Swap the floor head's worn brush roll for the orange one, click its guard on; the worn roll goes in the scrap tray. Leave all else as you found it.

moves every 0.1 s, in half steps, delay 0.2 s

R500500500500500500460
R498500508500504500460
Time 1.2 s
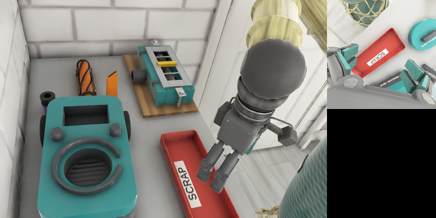C542 R545605328499600500437500422112e586537441

R495500518500510500460
R492500540500522498460
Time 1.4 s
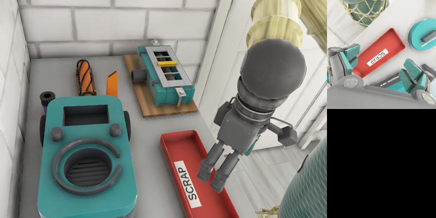C542 R545605329499600500436500423086e586537441

R487500564500536498463
R482498585500546500500
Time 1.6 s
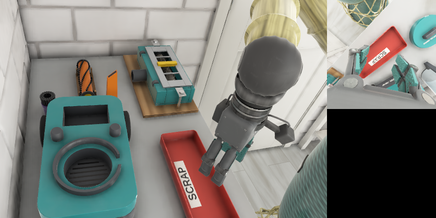C542 R544605332500600500430500428058e588537444

R478498597500554500500
R475500603500556500500
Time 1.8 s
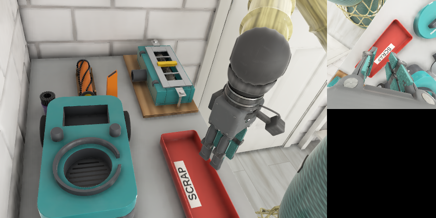C542 R542605341500600500419500441034e593536450

R475500603502556500500
R477500603502558500500
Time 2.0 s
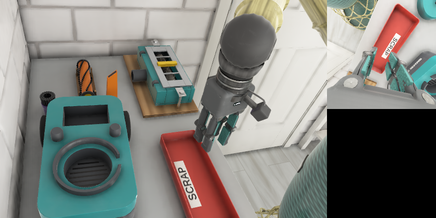C542 R540605352500600499409500459034e600536456

R478498601502558500500
R475498603502556500500
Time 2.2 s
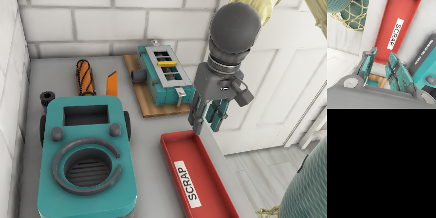C542 R537605363500600500402500480034e606535461

R475500603502556500500
R477500603502556500500
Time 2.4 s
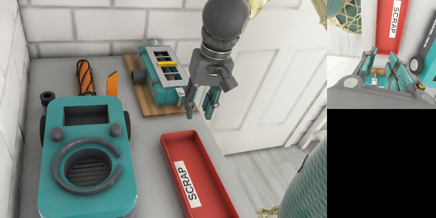C542 R534605374500600500400500501034e612534465

R477500603502558500500
R478500601502558500500
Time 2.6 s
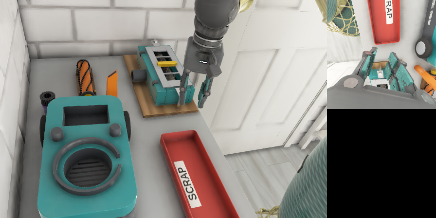C542 R532605386500600500402500522034e617534469

R476500601502556500500
R475498603502556500500
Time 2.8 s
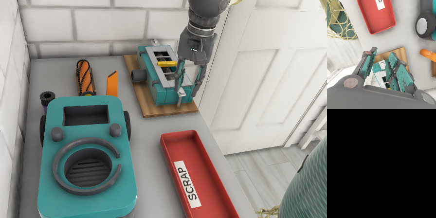C542 R529605397500600499410501543034e622533472

R475500603502556500500
R478500601502556500500
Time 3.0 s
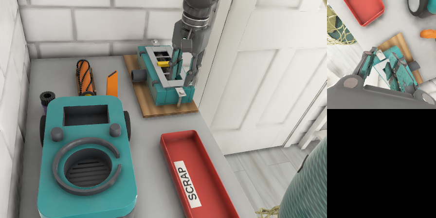C542 R527605408501600499421501561034e626533474

R478500599502556500500
R478502595502554502500
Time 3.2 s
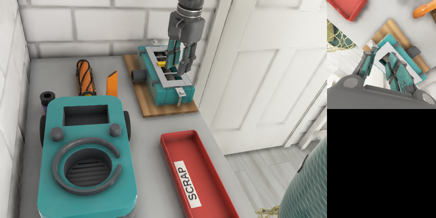C542 R524605419501600499435501576034e629533476

R478506585502548502500
R483510565502536500500
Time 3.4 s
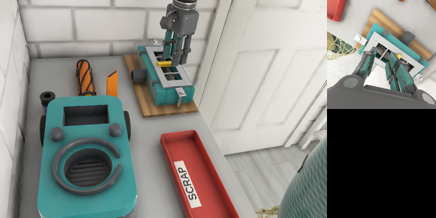C542 R522605430500600499452501588034e631534477

R490512540502522500500
R495508518502512500500
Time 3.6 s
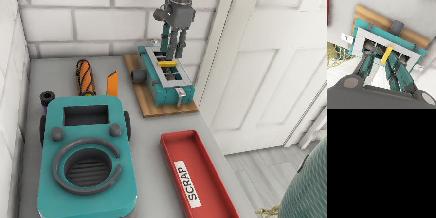C542 R520606437500600499466501594034e632534478

R500504506
hold
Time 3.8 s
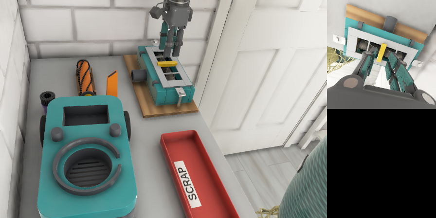C542 R519607440500600500471500596034e632534478

hold
hold
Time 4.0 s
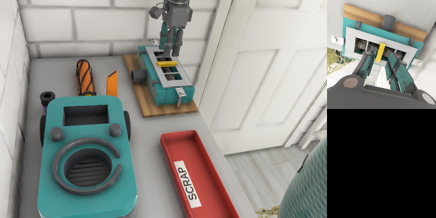C542 R519607440500600500471500596034e632534478

hold
R498498498
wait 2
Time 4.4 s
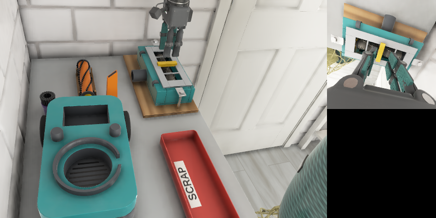C542 R519607440500600500471500596034e632534478

R500502498
R502508496
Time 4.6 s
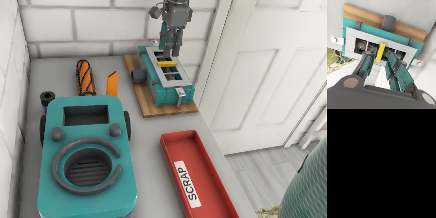C542 R519607440500600500471500596034e632534478

R502518494
R502530494
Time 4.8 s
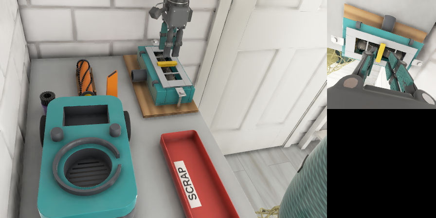C542 R519608440500600500471500596034e632534478

R502538496
R502534498
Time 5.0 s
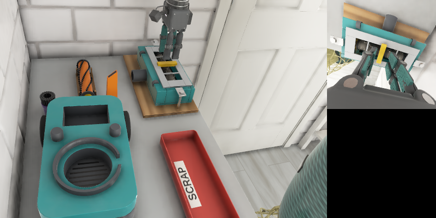C542 R520611439500600500471500596034e631535478

R502524498
R500518498
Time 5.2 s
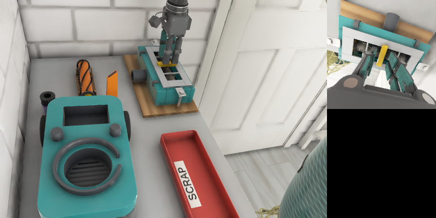C542 R520615439500600500471500596034e631536479

R500514500
R500508500
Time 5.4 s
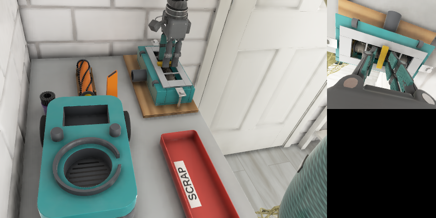C542 R520617439500600500471500596034e630537479

hold
R500498500500502500466
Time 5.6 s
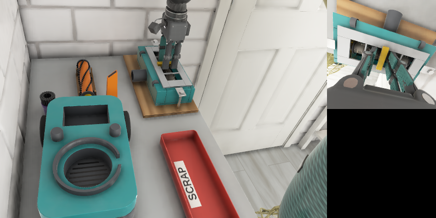C542 R520618439500600500471500596034e630537480

hold
R500500500500500500500
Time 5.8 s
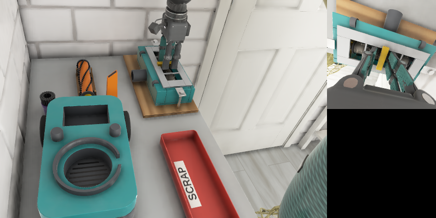C542 R520618439500600500471500596030e630537480

R500500496
hold
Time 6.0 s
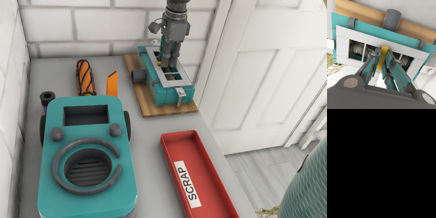C542 R520618439500600500471500596016e630537480

hold
R500494496
R500488496
R500480496
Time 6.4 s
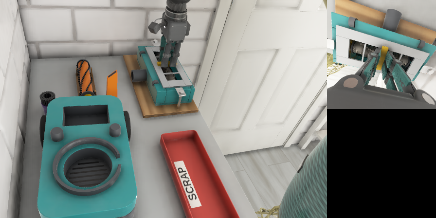C542 R520618439500600500471500596015e630537480

R500474496
R496470498
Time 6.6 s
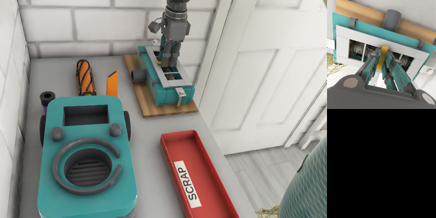C542 R520616439500600500471500596015e630537479

R490462500
R468462499
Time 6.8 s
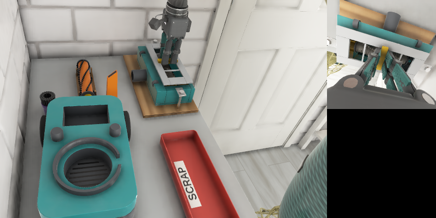C542 R519613439500600500471500596015e631536479

R442472499
R416488498
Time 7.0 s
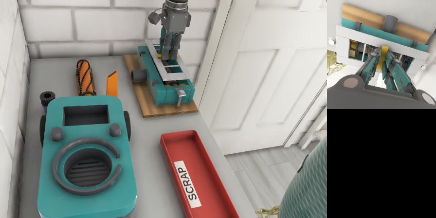C542 R517609439500600500471500596015e629535477

R402496498
R396500495
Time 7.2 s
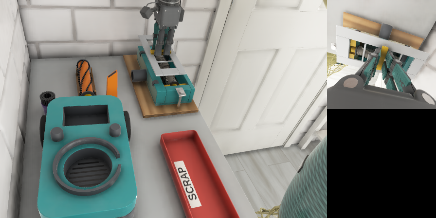C542 R508607439501600499471501596015e622536474

R396502497
R398506498
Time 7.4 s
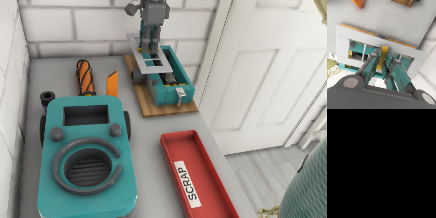C542 R497607438501600499471501596015e612538469

R406510498
R426528499
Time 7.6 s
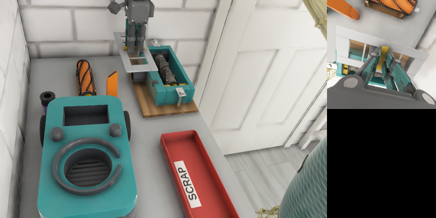C542 R486607438501600499471501596015e602542464

R448548500
R474564501
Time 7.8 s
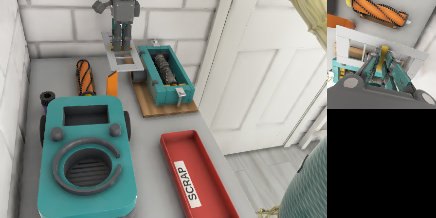C542 R478610438501600499471501596015e595546460

R492572500
R500572500
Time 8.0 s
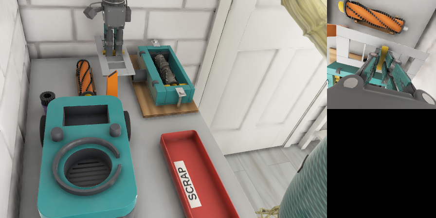C542 R474616438501600500471501596015e591549459

R500566500
R500550500
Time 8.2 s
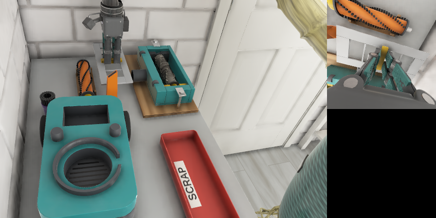C542 R474624438500600500471500596015e591552461

R502534498
R502522500
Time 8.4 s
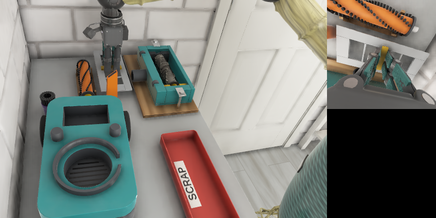C542 R474630438500600500471500596015e590555462

R500516500
hold
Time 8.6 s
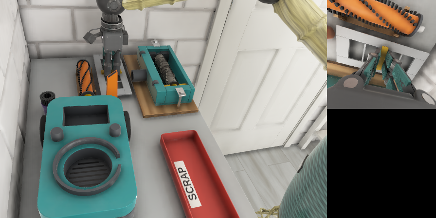C542 R474633438500600500471500596015e590556462

R500504500500500500528
hold
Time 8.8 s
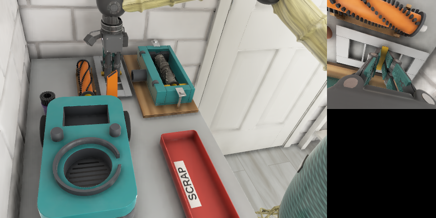C542 R474633438500600500471500596015e589556462

R500502500
hold
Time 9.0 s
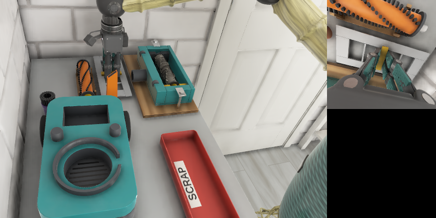C542 R474634438500600500471500596037e589557463

hold
hold
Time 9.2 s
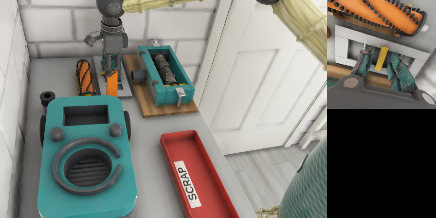C542 R474634438500600500471500596044e590557463

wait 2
R500486500
R500470500e504482492
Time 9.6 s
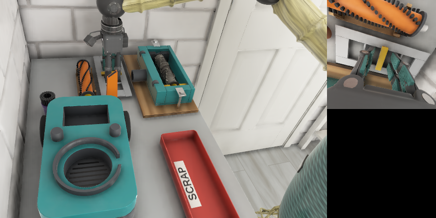C542 R474634438500600500471500596044e590557463

R502446498500502500500
R506430498500506500500
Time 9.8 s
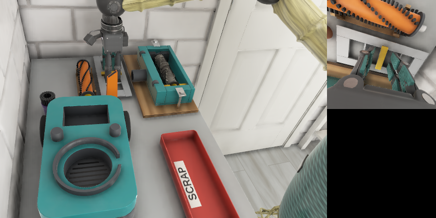C542 R474631438500600500471500596044e590555462

R520422501500520500500
R538426502502538500500
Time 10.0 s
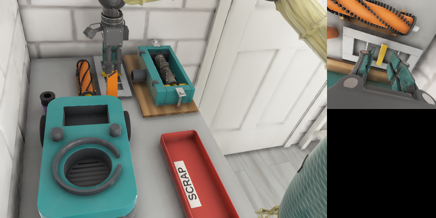C542 R474624438500600500473500596044e591551461

R556444500500554500500
R568464501500566500500
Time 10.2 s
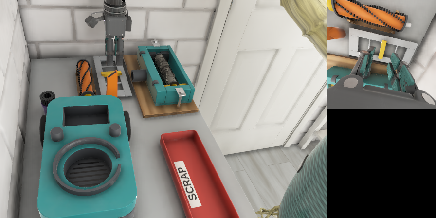C542 R478616438500600500486500599044e596546461

R572484503500572498500
R574494501500572498500e562444503
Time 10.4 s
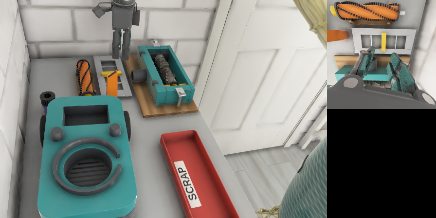C542 R485612438499600500510500599044e602539462

R574498499500572500500e562444499
R574498503500572500500e564448497
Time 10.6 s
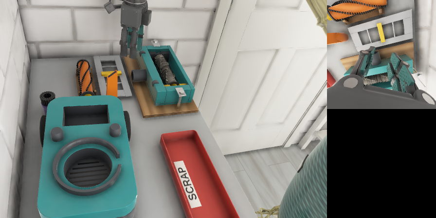C542 R493611438500600500537500593044e609533463

R574498503498572498500e560450493
R572500501498572498500e561450489
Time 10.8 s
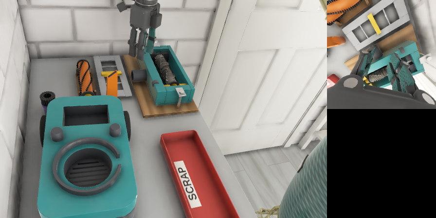C542 R501611438499600501560500580044e616527462

R568498501500568498500e555452486
R562498501500560498500
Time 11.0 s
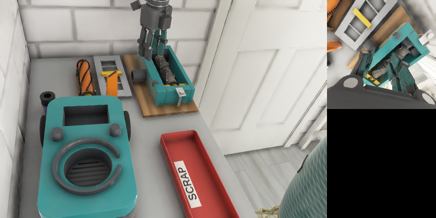C542 R509611439500600500580500561044e623522461

R544498502500544500500
R526500501500526500500
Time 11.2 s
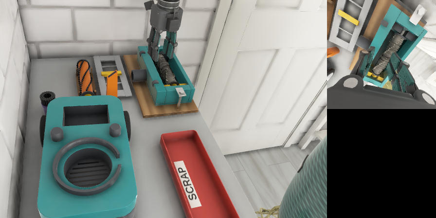C542 R516611439500600500591500541044e629517460

R510500498500512498500
R502500500
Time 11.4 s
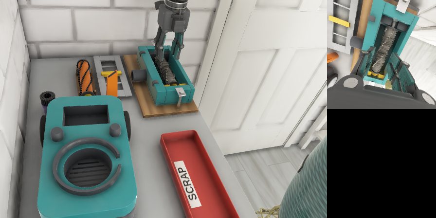C542 R519611439499600500595501530044e631515459

hold
R500500500500500500500
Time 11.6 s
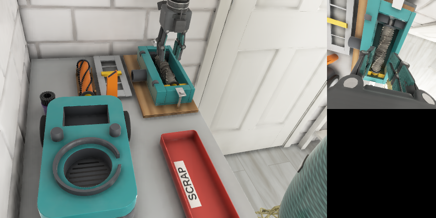C542 R520611439500600500596500529044e631515459

hold
R500512500
R500526500
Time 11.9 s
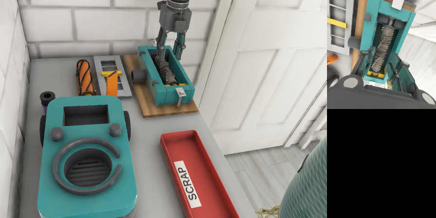C542 R520611439500600500596500529044e631515459

R500538498
R500540498
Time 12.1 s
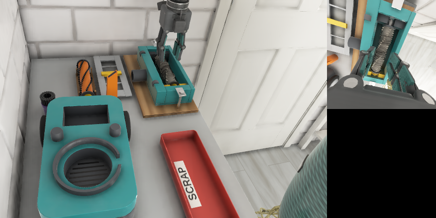C542 R520613439500600500596500529044e631515459

R500536498
R500530500
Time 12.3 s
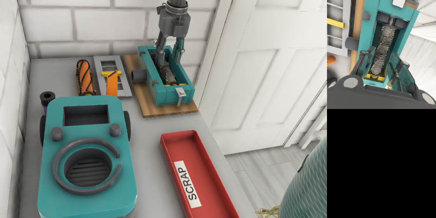C542 R520617439500600500596500529044e629517460

R500526500
R500524500
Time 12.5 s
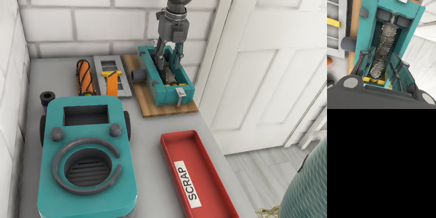C542 R520621439500600500596500529044e628518460

R500524498
R500522498
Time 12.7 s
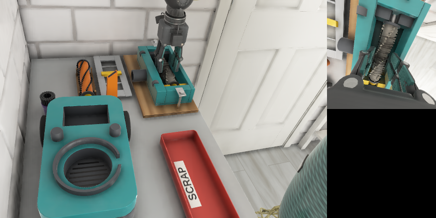C542 R520623439500600500596500529044e627518461

R502512500
hold
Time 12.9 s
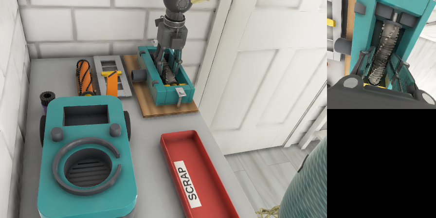C542 R520626439500600500596500529044e626519461

R500498500
R498500498500500500460
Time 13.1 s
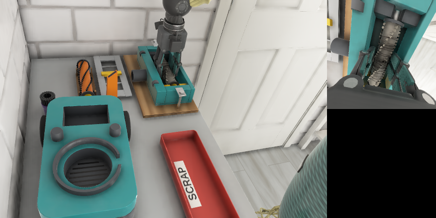C542 R520627439500600500596500529044e626519461

R498500500500500500460
R500500500500500500460
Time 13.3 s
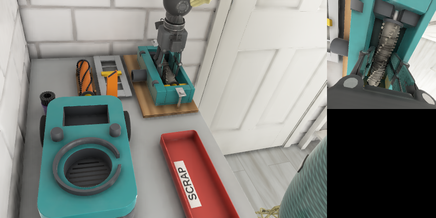C542 R520627439500600500596500529043e626519461

hold
hold
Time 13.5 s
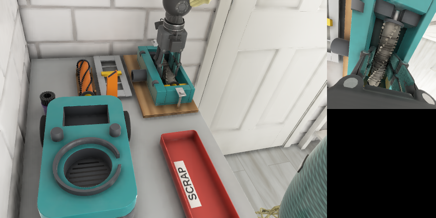C542 R520627439500600500596500529040e626519461

hold
R500492500
R500482500
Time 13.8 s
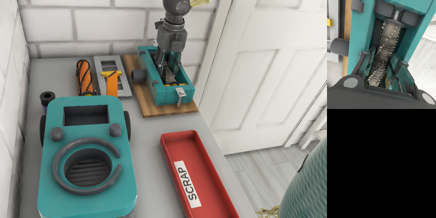C542 R520627439500600500596500529040e626519461

R500470498
R500464498
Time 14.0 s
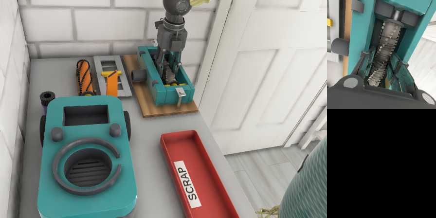C542 R520625439500600500596500529040e627519461

R500452500
R500442498
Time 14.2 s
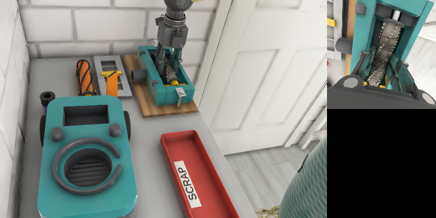C542 R520622439500600500596500529040e628518460

R503444488
R503456472
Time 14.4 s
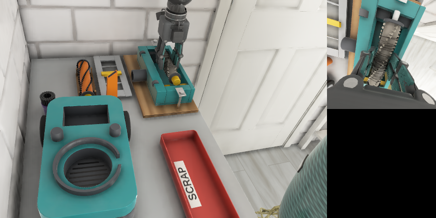C542 R520616439500600500596500529040e630516460

R508472444
R516480417
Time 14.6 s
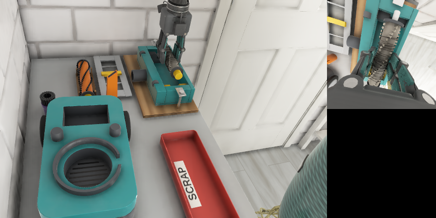C542 R520611436500600500596500529040e631514458

R518486399
R519492393
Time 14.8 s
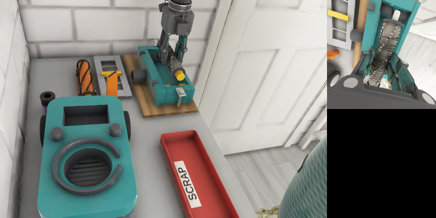C542 R522609428500600500596500529040e632511454

R521498393
R521500393e489486468
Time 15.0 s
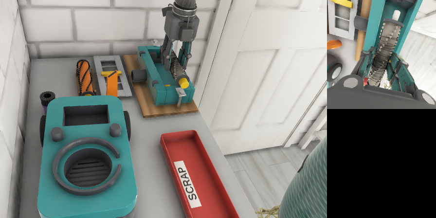C542 R524608416500600500596500529040e631508449

R521498391e485496479
R521500393e481492473
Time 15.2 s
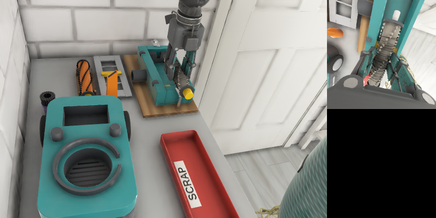C542 R526608405500600501596500529040e630506445

R521498391e480488463
R521498389e473500477
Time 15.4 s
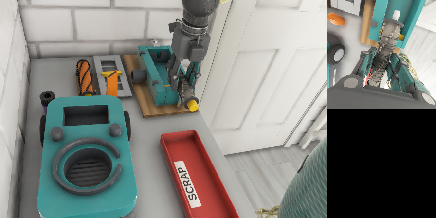C542 R529608393500600500596500529040e628505442

R519498391e471502477
R519500395e472496465
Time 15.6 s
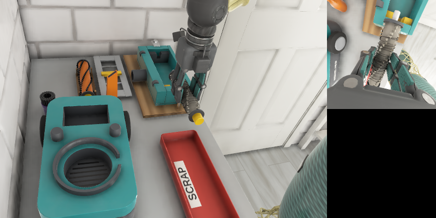C542 R531608381500600501596500529040e626504438

R519500391e463506474
R521502391e461506470
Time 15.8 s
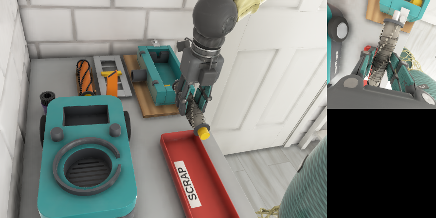C542 R533608370500600500596500529040e623504434

R519512397e464498452
R518522401498498500500
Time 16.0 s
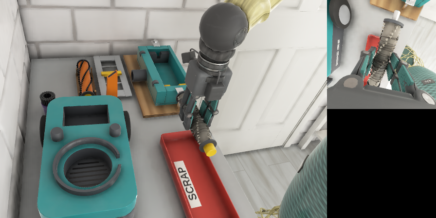C542 R535608358500600501596500529040e618504431

R515536421
R510548444
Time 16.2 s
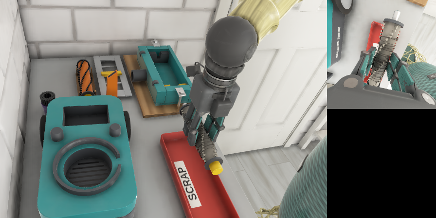C542 R538611347500600500596500529040e615503424

R505544470
R503532488
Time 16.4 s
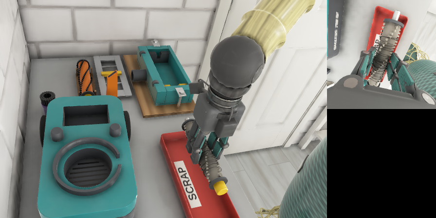C542 R539616341500600500596500530040e611504419

R502516498
hold
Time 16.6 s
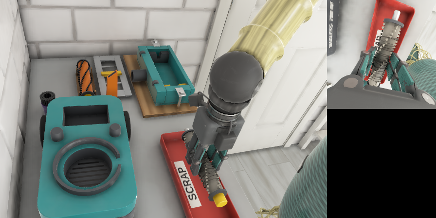C542 R539620339500600500596500530040e609504418

hold
hold
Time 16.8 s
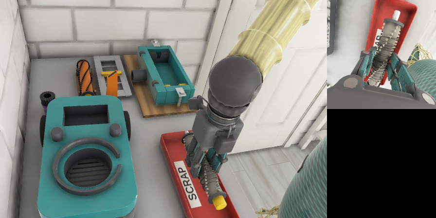C542 R539620339500600500596500530040e609504418

hold
R500500502
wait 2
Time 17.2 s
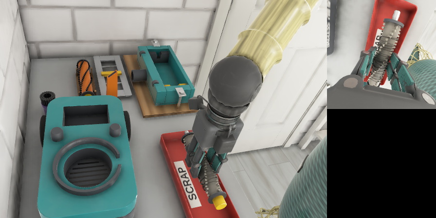C542 R539620339500600500596500530040e609504418

hold
R496508502
R494522506
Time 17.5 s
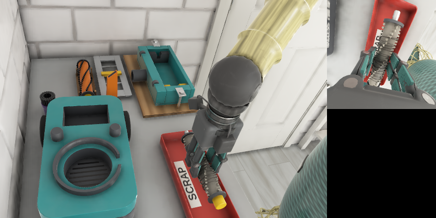C542 R539620340500600500596500530040e609504418

R494538506
R496546504
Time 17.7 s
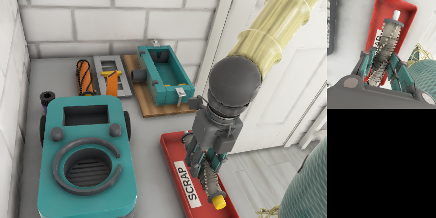C542 R539622340500600500596500530040e608505418

R498540500
R500528500
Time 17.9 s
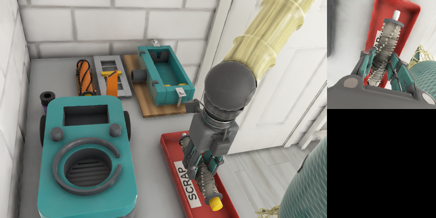C542 R538626341500600500596500530040e605507417

R502518500
R502514500
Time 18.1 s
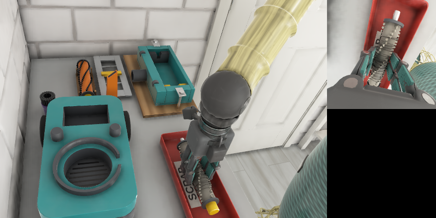C542 R538630340500600500596500530040e604507416

hold
R500502500500502500512
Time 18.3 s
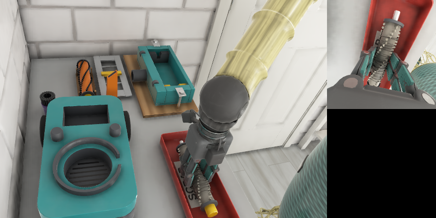C542 R538632341500600500596500530040e603508416

hold
R500500500500500500500
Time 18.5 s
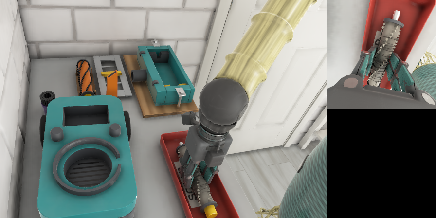C542 R538633341500600500596500529040e603508416

hold
hold
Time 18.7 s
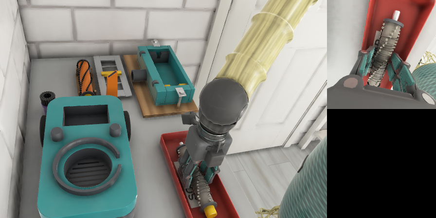C542 R538633341500600500596500529052e603508416

hold
R500486500
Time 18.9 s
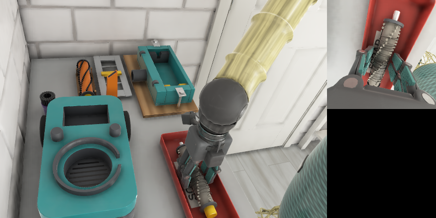C542 R538633341500600500596500529052e603508416

R500470500
R500448500
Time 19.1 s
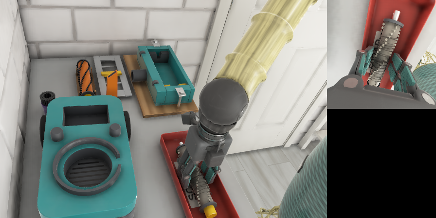C542 R538633341500600500596500529052e603508416

R498430502
R492410506
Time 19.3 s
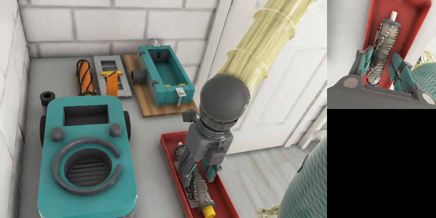C542 R538629341500600500596500529052e606506417

R483400515500500500506
R467406533
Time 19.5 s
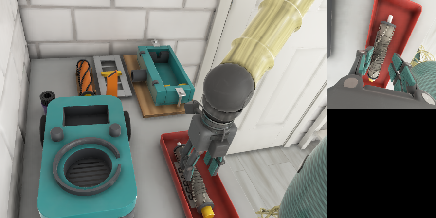C542 R538620341500600500596500529052e610504419

R450424550
R433450565
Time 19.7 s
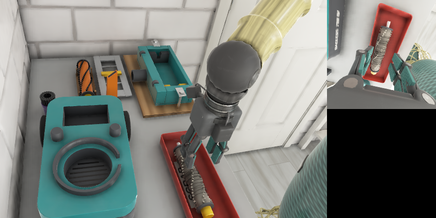C542 R536609343499600500596501529058e613503422

R423474575
R418490579
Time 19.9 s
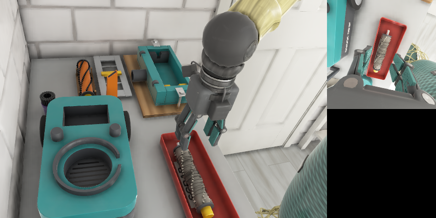C542 R529602349500600499596501529058e613505426

R418500581
R418504581
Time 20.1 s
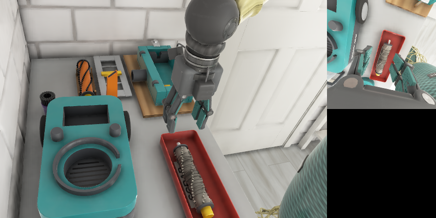C542 R521599357500600499596500529058e610508430

R418504579
R416504578
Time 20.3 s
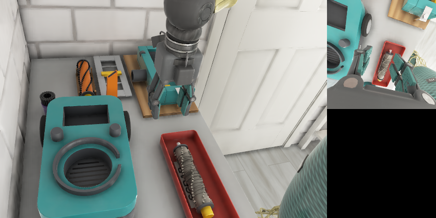C542 R512599366500600499596500529058e607512433

R416502580
R418502581
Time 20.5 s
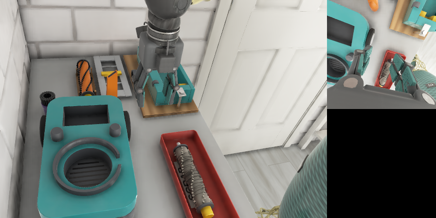C542 R504599374500600499596500529058e603516435

R418504581
R416504580
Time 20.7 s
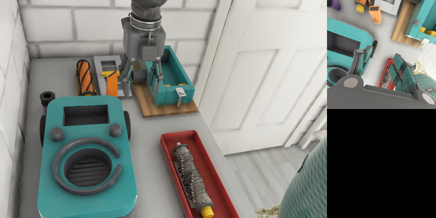C542 R495599383501600499596500529058e599521436

R416504578
R418504579
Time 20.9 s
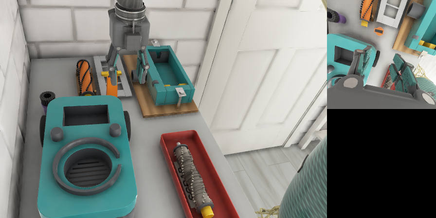C542 R486599391500600499596500529058e594526437

R418506579
R421514577
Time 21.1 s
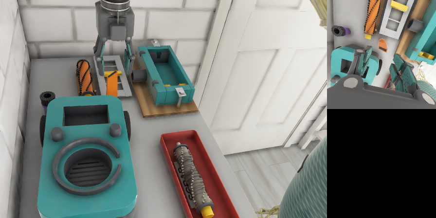C542 R477599400501600499596500529058e589531437

R425526571
R439542557502498502500
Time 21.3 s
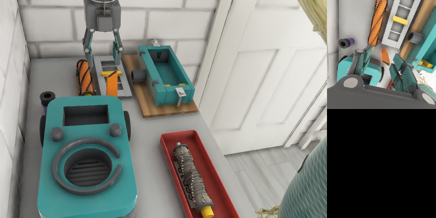C542 R468600408501600499596500529058e583537437

R456554542
R475550523
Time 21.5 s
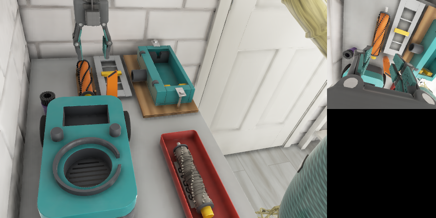C542 R461602415501600499596500529058e578544436

R490536508
R498520500502500500500
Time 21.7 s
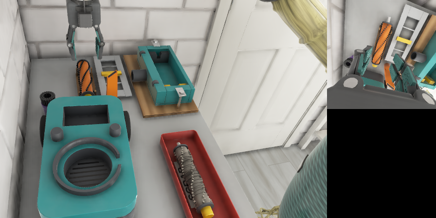C542 R457608419500600499596500530058e575548436

R500506500
hold
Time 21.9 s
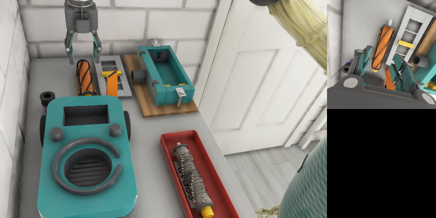C542 R456612420500600499595500530058e575549436

hold
R500510500
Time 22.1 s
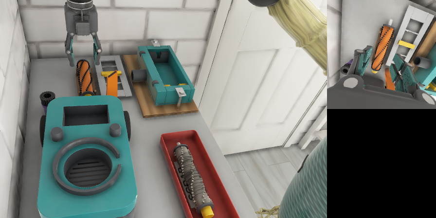C542 R456612420500600500596500530058e575549436

R498522502
R498538502
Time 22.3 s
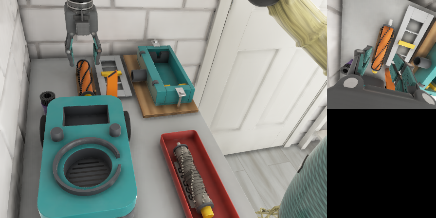C542 R456613420500600500596500530058e575550436

R498548502500502500500
R498552502
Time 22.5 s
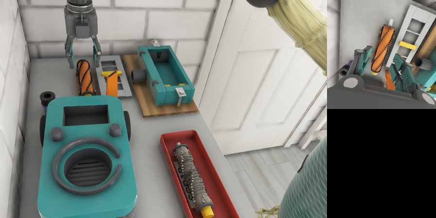C542 R456616420500600500595500530058e574551437

R500550502
R500540500e498508502
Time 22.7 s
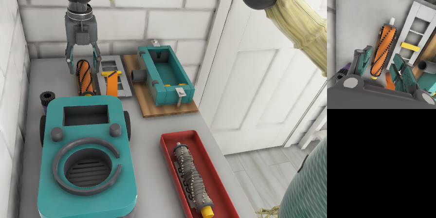C542 R456622420501600500596500529058e573553438

R502530498
R500520498
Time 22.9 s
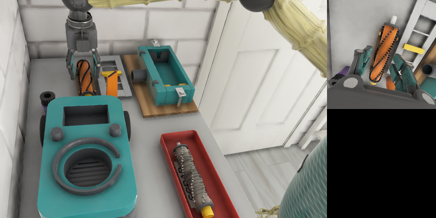C542 R456627421501600500596500529058e573555438

R500516500
R500510500
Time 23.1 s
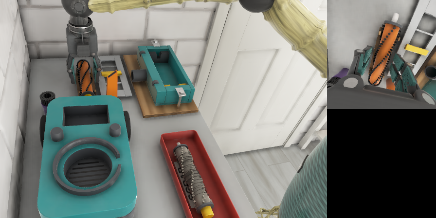C542 R456629420500600500596500529058e573555438

hold
hold
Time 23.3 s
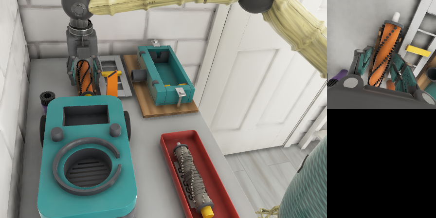C542 R456631420500600500596500529058e573556438

R500500500500500500460
R500500500500500500460
R500500500500500500460
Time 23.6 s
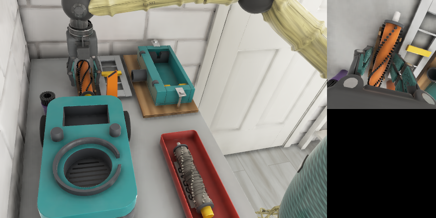C542 R456631420500600500596500529058e573556438

R500498500500500502460
R498500498
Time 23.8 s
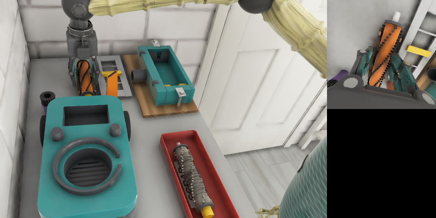C542 R456631421501600500596500529040e573556439

hold
hold
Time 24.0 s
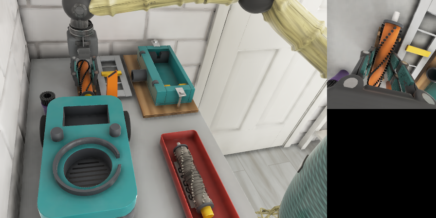C542 R456631421500600500596500529040e573555439

hold
hold
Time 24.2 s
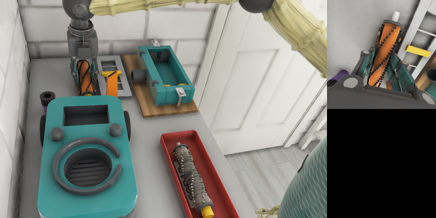C542 R456631421500600500596500529040e573555439

hold
R498490498
R498480498
R498466498
R500454500
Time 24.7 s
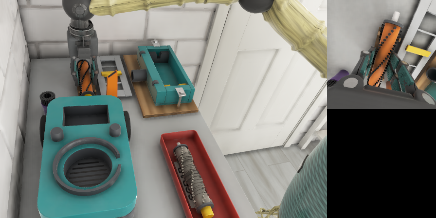C542 R456630421500600500596500529040e573555438

R500434500
R500416500
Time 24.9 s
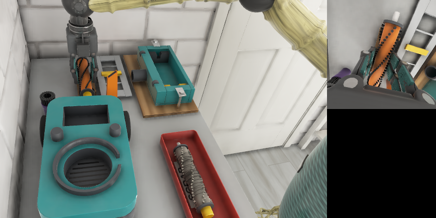C542 R456626420500600500596500529040e574553438

R502404500
R508404502
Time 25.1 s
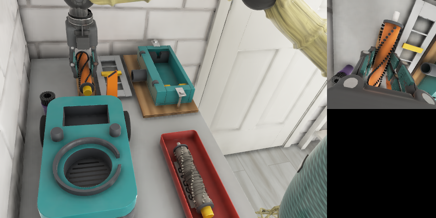C542 R456618420500600500596500529040e574550436

R524420507
R542442512
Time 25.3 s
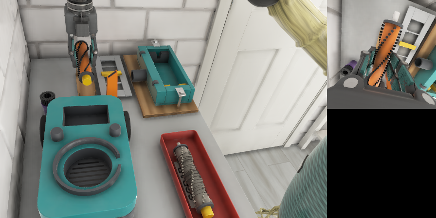C542 R456608421500600500596500529040e576547435

R567466519
R589486526
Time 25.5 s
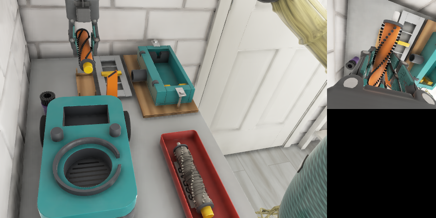C542 R459600421500600500596500529040e580542437

R599496530
R601498530
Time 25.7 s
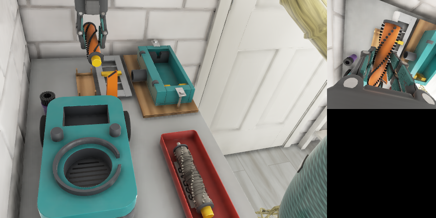C542 R467597424499600500596501529040e589536443

R603498529e590458552
R603498529
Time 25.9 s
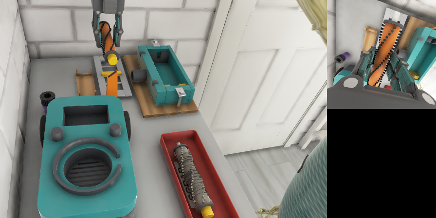C542 R478597427499600500596501529040e598532451

R603498529
R603500531
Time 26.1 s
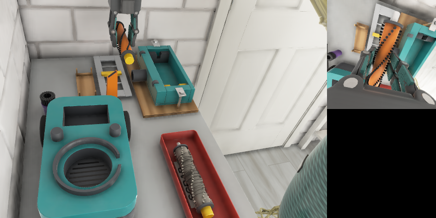C542 R489597430499600500596501529040e609527456

R599502530
R593508528
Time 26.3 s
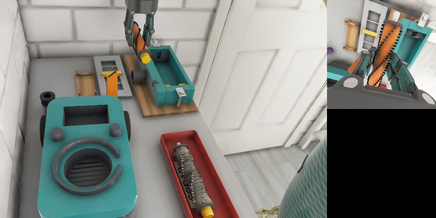C542 R500597433499600500596501529040e619524461

R573526521
R551546514
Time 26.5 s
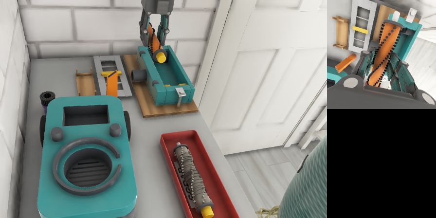C542 R510597436499600500596501529040e628523466

R528562507
R510566502
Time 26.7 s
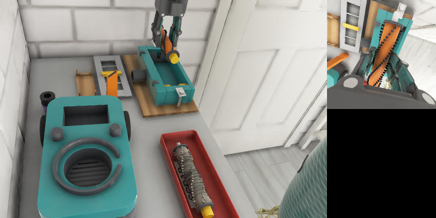C542 R517601439499600500596501529040e633523469

R502552498
R500534498
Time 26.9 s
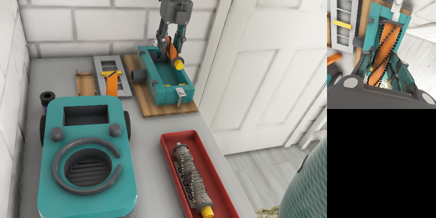C542 R520608439500600500596500529040e632525470

R502516500
R500504500
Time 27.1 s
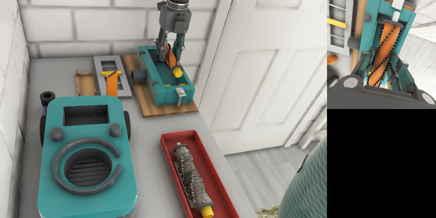C542 R520613439500600500596500529040e631526471

hold
hold
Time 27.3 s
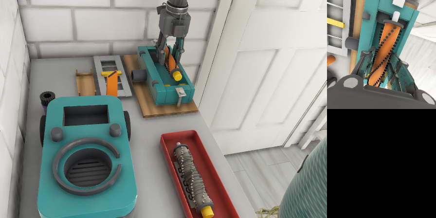C542 R520615439500600500596500529040e631527471

hold
hold
R500502500
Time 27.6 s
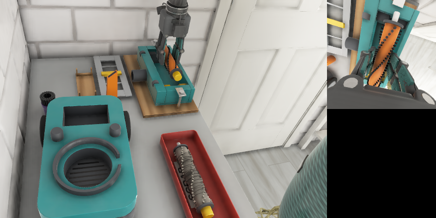C542 R520615439500600500596500529040e631527471

R500504500
R500508502
R500510502
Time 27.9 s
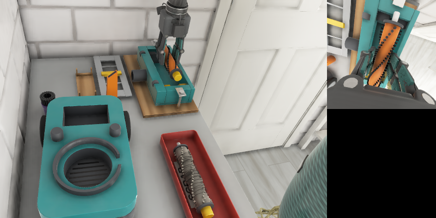C542 R520615439500600500596500529040e631527471

R500510500
R500508500
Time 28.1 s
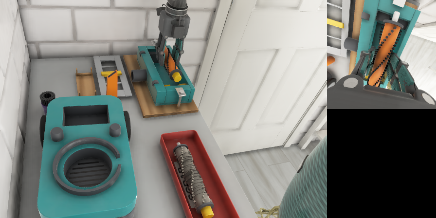C542 R520616440500600500596500529040e631527471

R500508500
R500510500
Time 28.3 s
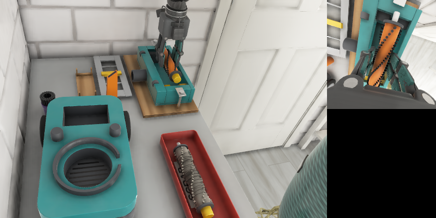C542 R520618440500600500596500529040e631528472

R500510500
R500510498
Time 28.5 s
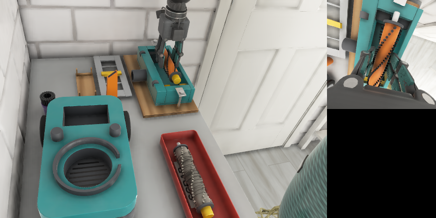C542 R520619440500600500596500529040e630528472

R500510498
R500510500
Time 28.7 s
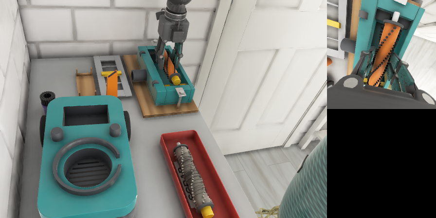C542 R520620440500600500596500529040e630528472

R500510500
R500510500
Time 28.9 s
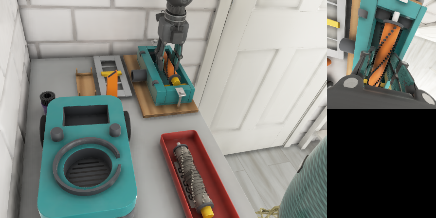C542 R520621440500600500596500529040e630529472

R500510500
R500510500
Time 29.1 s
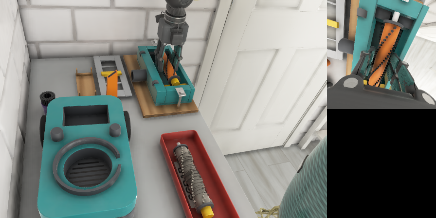C542 R520622440500600500596500529040e629529472

R500510500
R500510498
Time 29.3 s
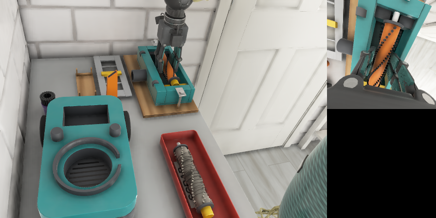C542 R520623440500600500596500529040e629530472

R500510498
R500510498
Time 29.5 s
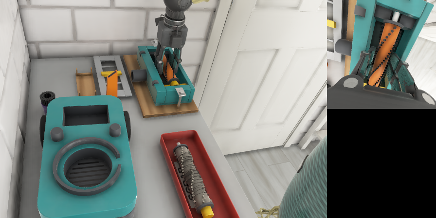C542 R520625440500600500596500529040e629530473

R500510500
R500508500
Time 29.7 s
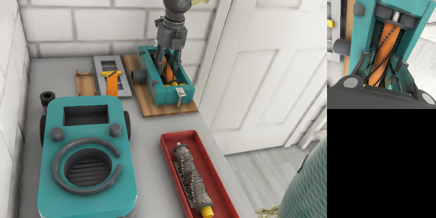C542 R519626440500600500596500529040e628530473

R500504500
hold
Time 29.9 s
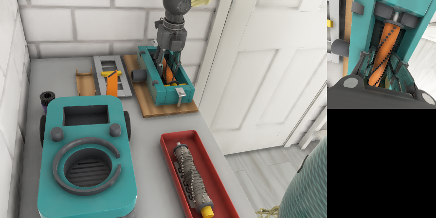C542 R519627440500600500596500529040e628531473

hold
R500502498500500500510
R500502498500500500504
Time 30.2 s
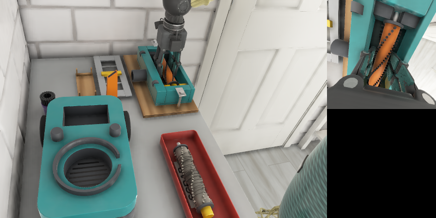C542 R519627440500600500596500529040e628531473

R500496500
R500484500
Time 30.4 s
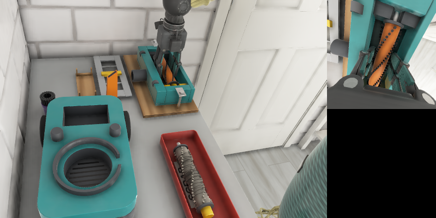C542 R520627440500600500596500529044e628531473

R500470500
R500462498
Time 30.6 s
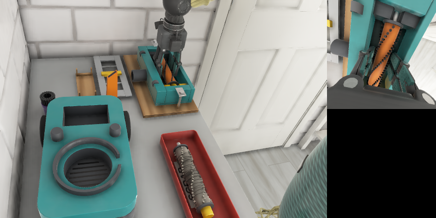C542 R520626440500600500596500529044e628530473

R496458500500498500500
R490454500500492498500
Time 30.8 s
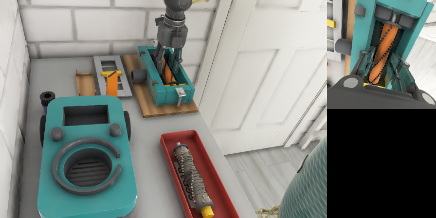C542 R520622440500600500596501529044e630529472

R476458499500478498490
R458472496500458500500
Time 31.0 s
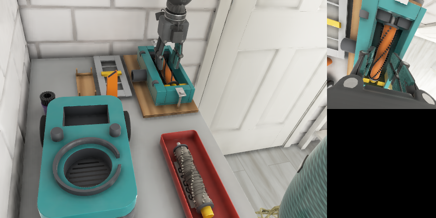C542 R519617440500600500595500531044e630528472

R442486497500442500500
R430494499500432500500
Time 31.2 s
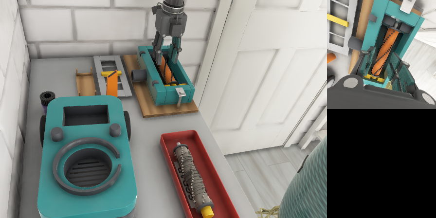C542 R515613439500600500589500545034e627530471

R426498497500428500500
R426500497500426502500
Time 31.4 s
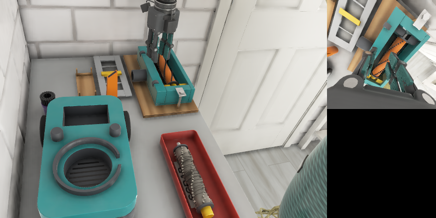C542 R507613439500600500575500566034e620534471

R424500497500426502500
R424502497500426502500
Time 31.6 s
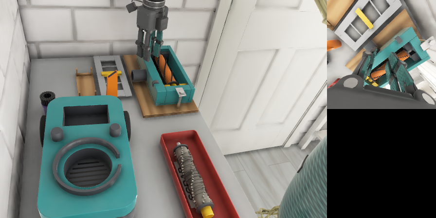C542 R499612439501600500555500584034e614539471

R426506495500426500500
R426510495500426500500
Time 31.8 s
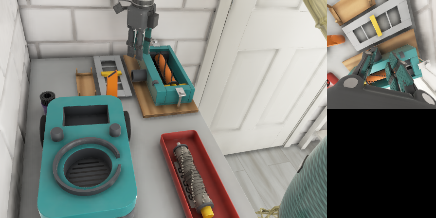C542 R491612439500600500530500595034e606544469

R432520497500434502500
R442534497500444502500
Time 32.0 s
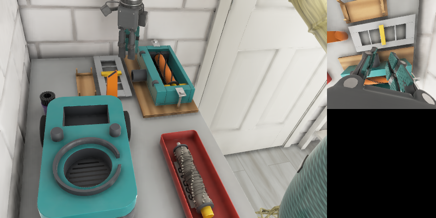C542 R483613438501600500502500600034e599549467

R460540498502460502500
R480538499502478502500
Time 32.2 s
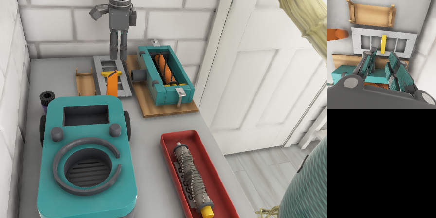C542 R477616438501600499481501598034e593555465

R494524500
R500510500
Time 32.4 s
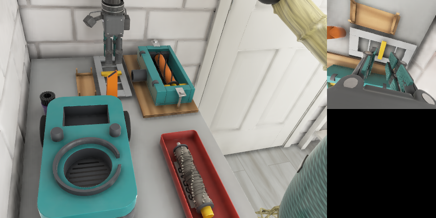C542 R474621438501600500472500596034e591558464

hold
hold
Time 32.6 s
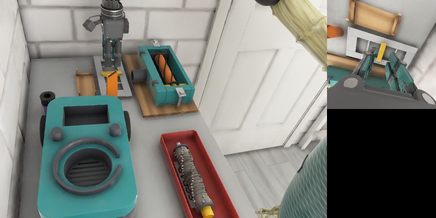C542 R474622438500600500471500596034e591558465

hold
R500508500
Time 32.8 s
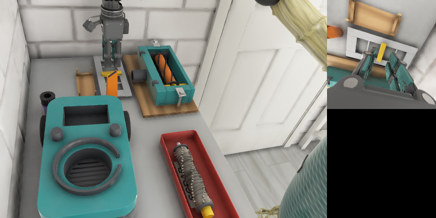C542 R474622438500600500471500596034e591558465

R500520498
R500534498
R500538498
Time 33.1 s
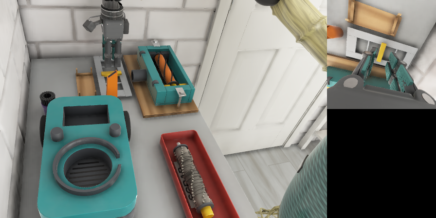C542 R474623438500600500471500596034e590559465

R500534498
R500526498
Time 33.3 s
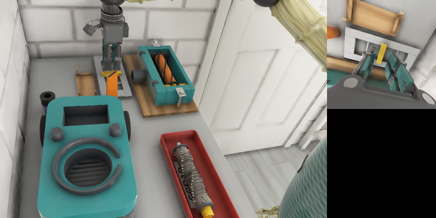C542 R474627438500600500471500596034e590561466

R500518500
R500514500
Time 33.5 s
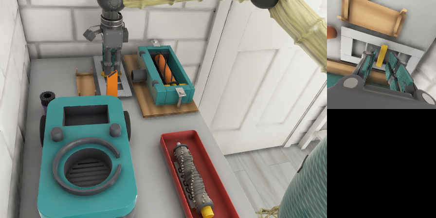C542 R474631437500600500471500596034e590562466

hold
R500502498
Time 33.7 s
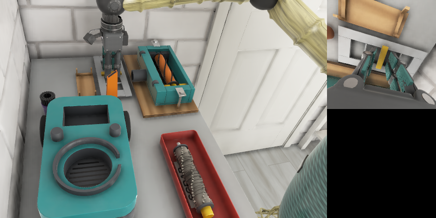C542 R474633438500600500471500596034e590563466

R500500498500500500466
hold
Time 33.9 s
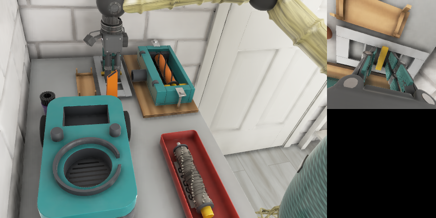C542 R474633438500600500472500596034e590563466

hold
R500498500
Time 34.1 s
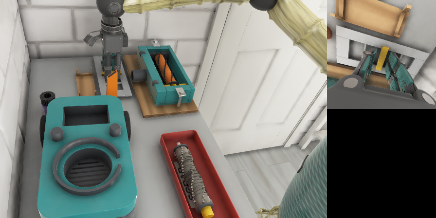C542 R474633437500600500471500596022e589563466

hold
hold
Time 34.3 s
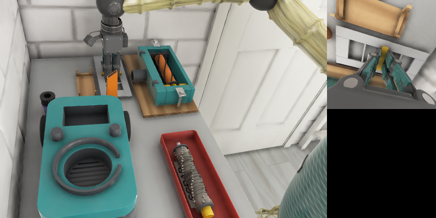C542 R474633437500600500471500596015e589563466

R500490500
R500476500
R500454500
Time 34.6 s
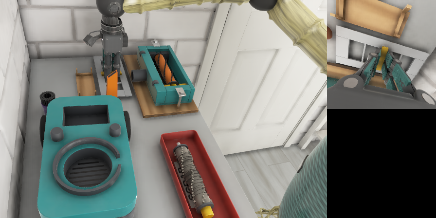C542 R474633437500600500471500596015e590563466

R502434500
R508418498
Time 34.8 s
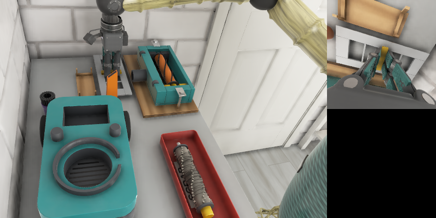C542 R474630438500600500471500596015e590561466

R518414499
R540432502
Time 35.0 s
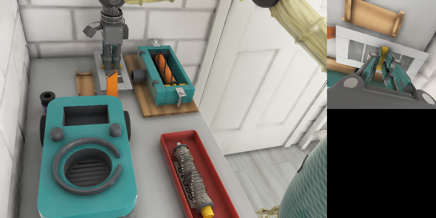C542 R474622438500600500472500596015e591557465

R564458503
R588480504
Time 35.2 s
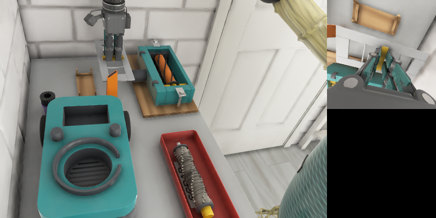C542 R477613437500600500472500596015e595553466

R604492503
R612498503
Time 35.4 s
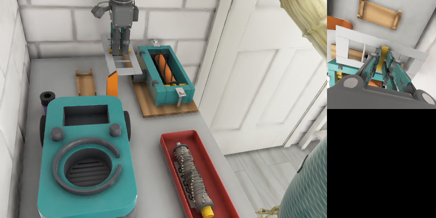C542 R485610438499600501471499596015e603549470

R610500505
R602502504
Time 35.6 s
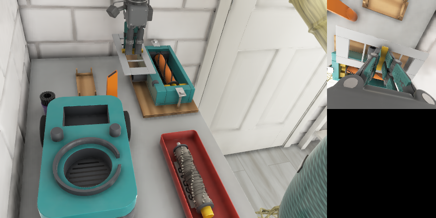C542 R496609438499600501471499596015e613547476

R590506502
R564512501
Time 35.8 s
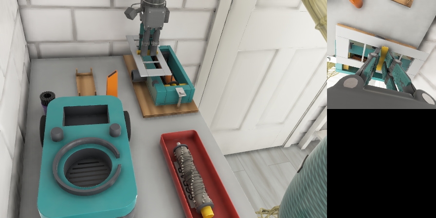C542 R508609439499600501471499596015e623545481

R536514500
R514512499
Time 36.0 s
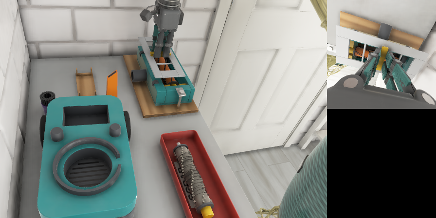C542 R517610439499600501471499596015e629545484

hold
R500500500
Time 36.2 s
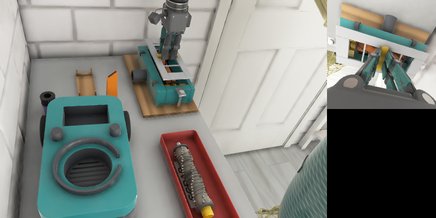C542 R520612439500600500471500596015e630545485

hold
R500502500498500500500
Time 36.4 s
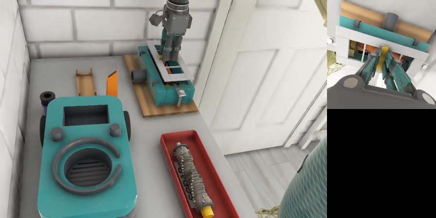C542 R520612439500600500471500596015e630545485

R500510498494500498500
R500518496492500498500
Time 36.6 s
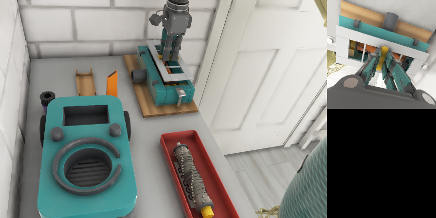C542 R520612439500600500471500596015e630545485

R498520498
R498514500498500500500
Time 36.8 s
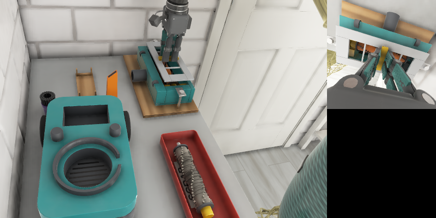C542 R520614439501600497471503596015e630547486

R500510502
R500508506502500500500
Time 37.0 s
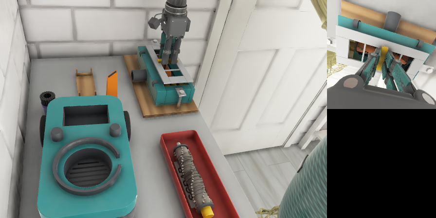C542 R520616439501600496471504596015e630548486

R500508504506500502500
R500510500508500502500
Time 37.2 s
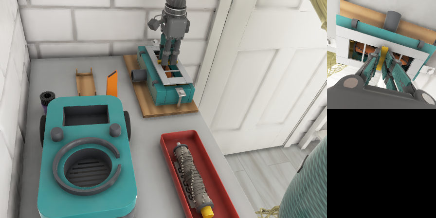C542 R520617440501600496471504596015e630548486

R500514500
R500516500
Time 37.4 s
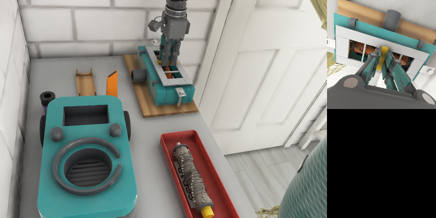C542 R520618439500600499471501596015e629548486

R500522500
R500526500
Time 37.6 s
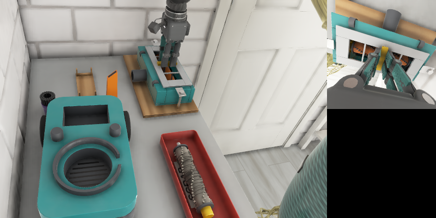C542 R520618439500600500471500596015e629547486

R500526500
hold
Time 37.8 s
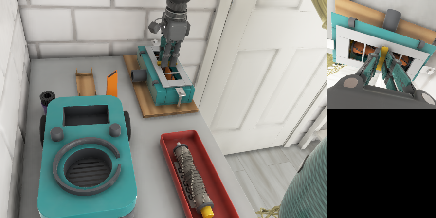C542 R520618439500600500471500596015e629548486

R500516500
R500508500
R500502500
R500496500
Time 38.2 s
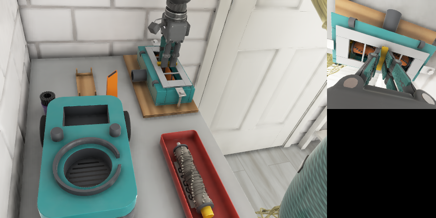C542 R520618439500600500471500596015e629547486

hold
hold
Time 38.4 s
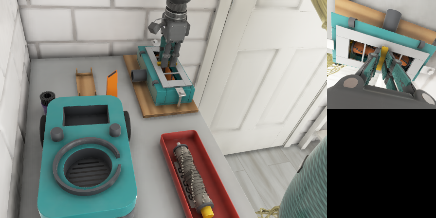C542 R520618439500600500471500596015e629547486

R500500500500500500500
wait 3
R500500500500500500523
hold
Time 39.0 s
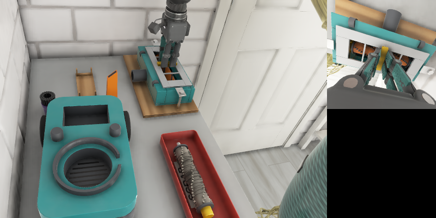C542 R520618439500600500471500596015e629547486

hold
hold
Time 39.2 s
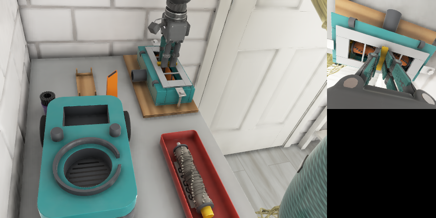C542 R520618439500600500471500596032e629547486

R500494498
R500482498
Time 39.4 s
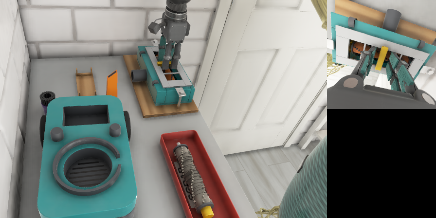C542 R520618439500600500471500596039e629547486

R500466500500500500534
R500444500
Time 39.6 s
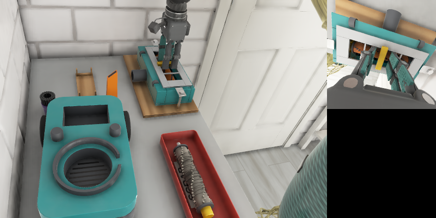C542 R520617439500600500471500596039e630547485

R500428500
R500422498
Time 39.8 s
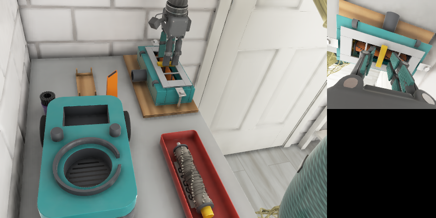C542 R520611439500600500471500596062e630545485

R500430500
R500450500
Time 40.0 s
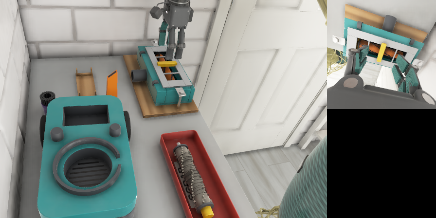C542 R520602439500600500471500596073e631541483

R498472500
R498488500
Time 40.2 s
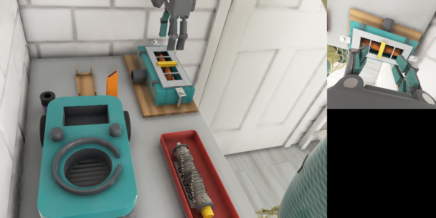C542 R520597439500600500471500596073e632539482

hold
hold
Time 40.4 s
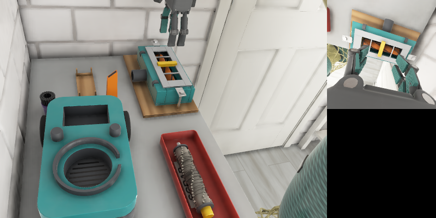C542 R520595439500600500471500596073e632539481

hold
hold
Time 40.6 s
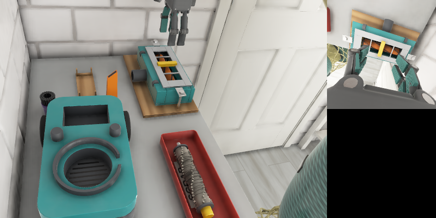C542 R520595439500600500471500596073e632539481

hold
hold
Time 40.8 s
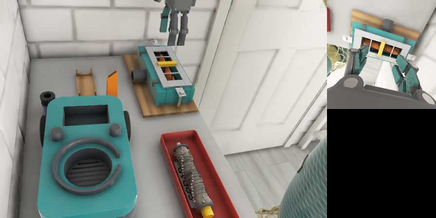C542 R520595439500600500471500596073e632539481

hold
hold
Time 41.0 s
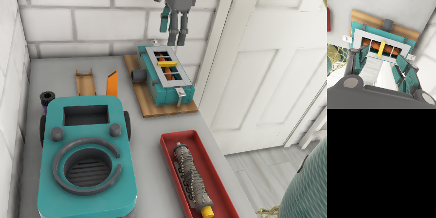C542 R520595439500600500471500596073e632539481

hold
hold
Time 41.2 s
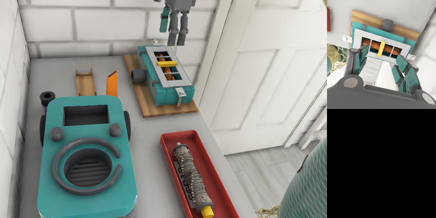C542 R520595439500600500471500596073e632539481

done
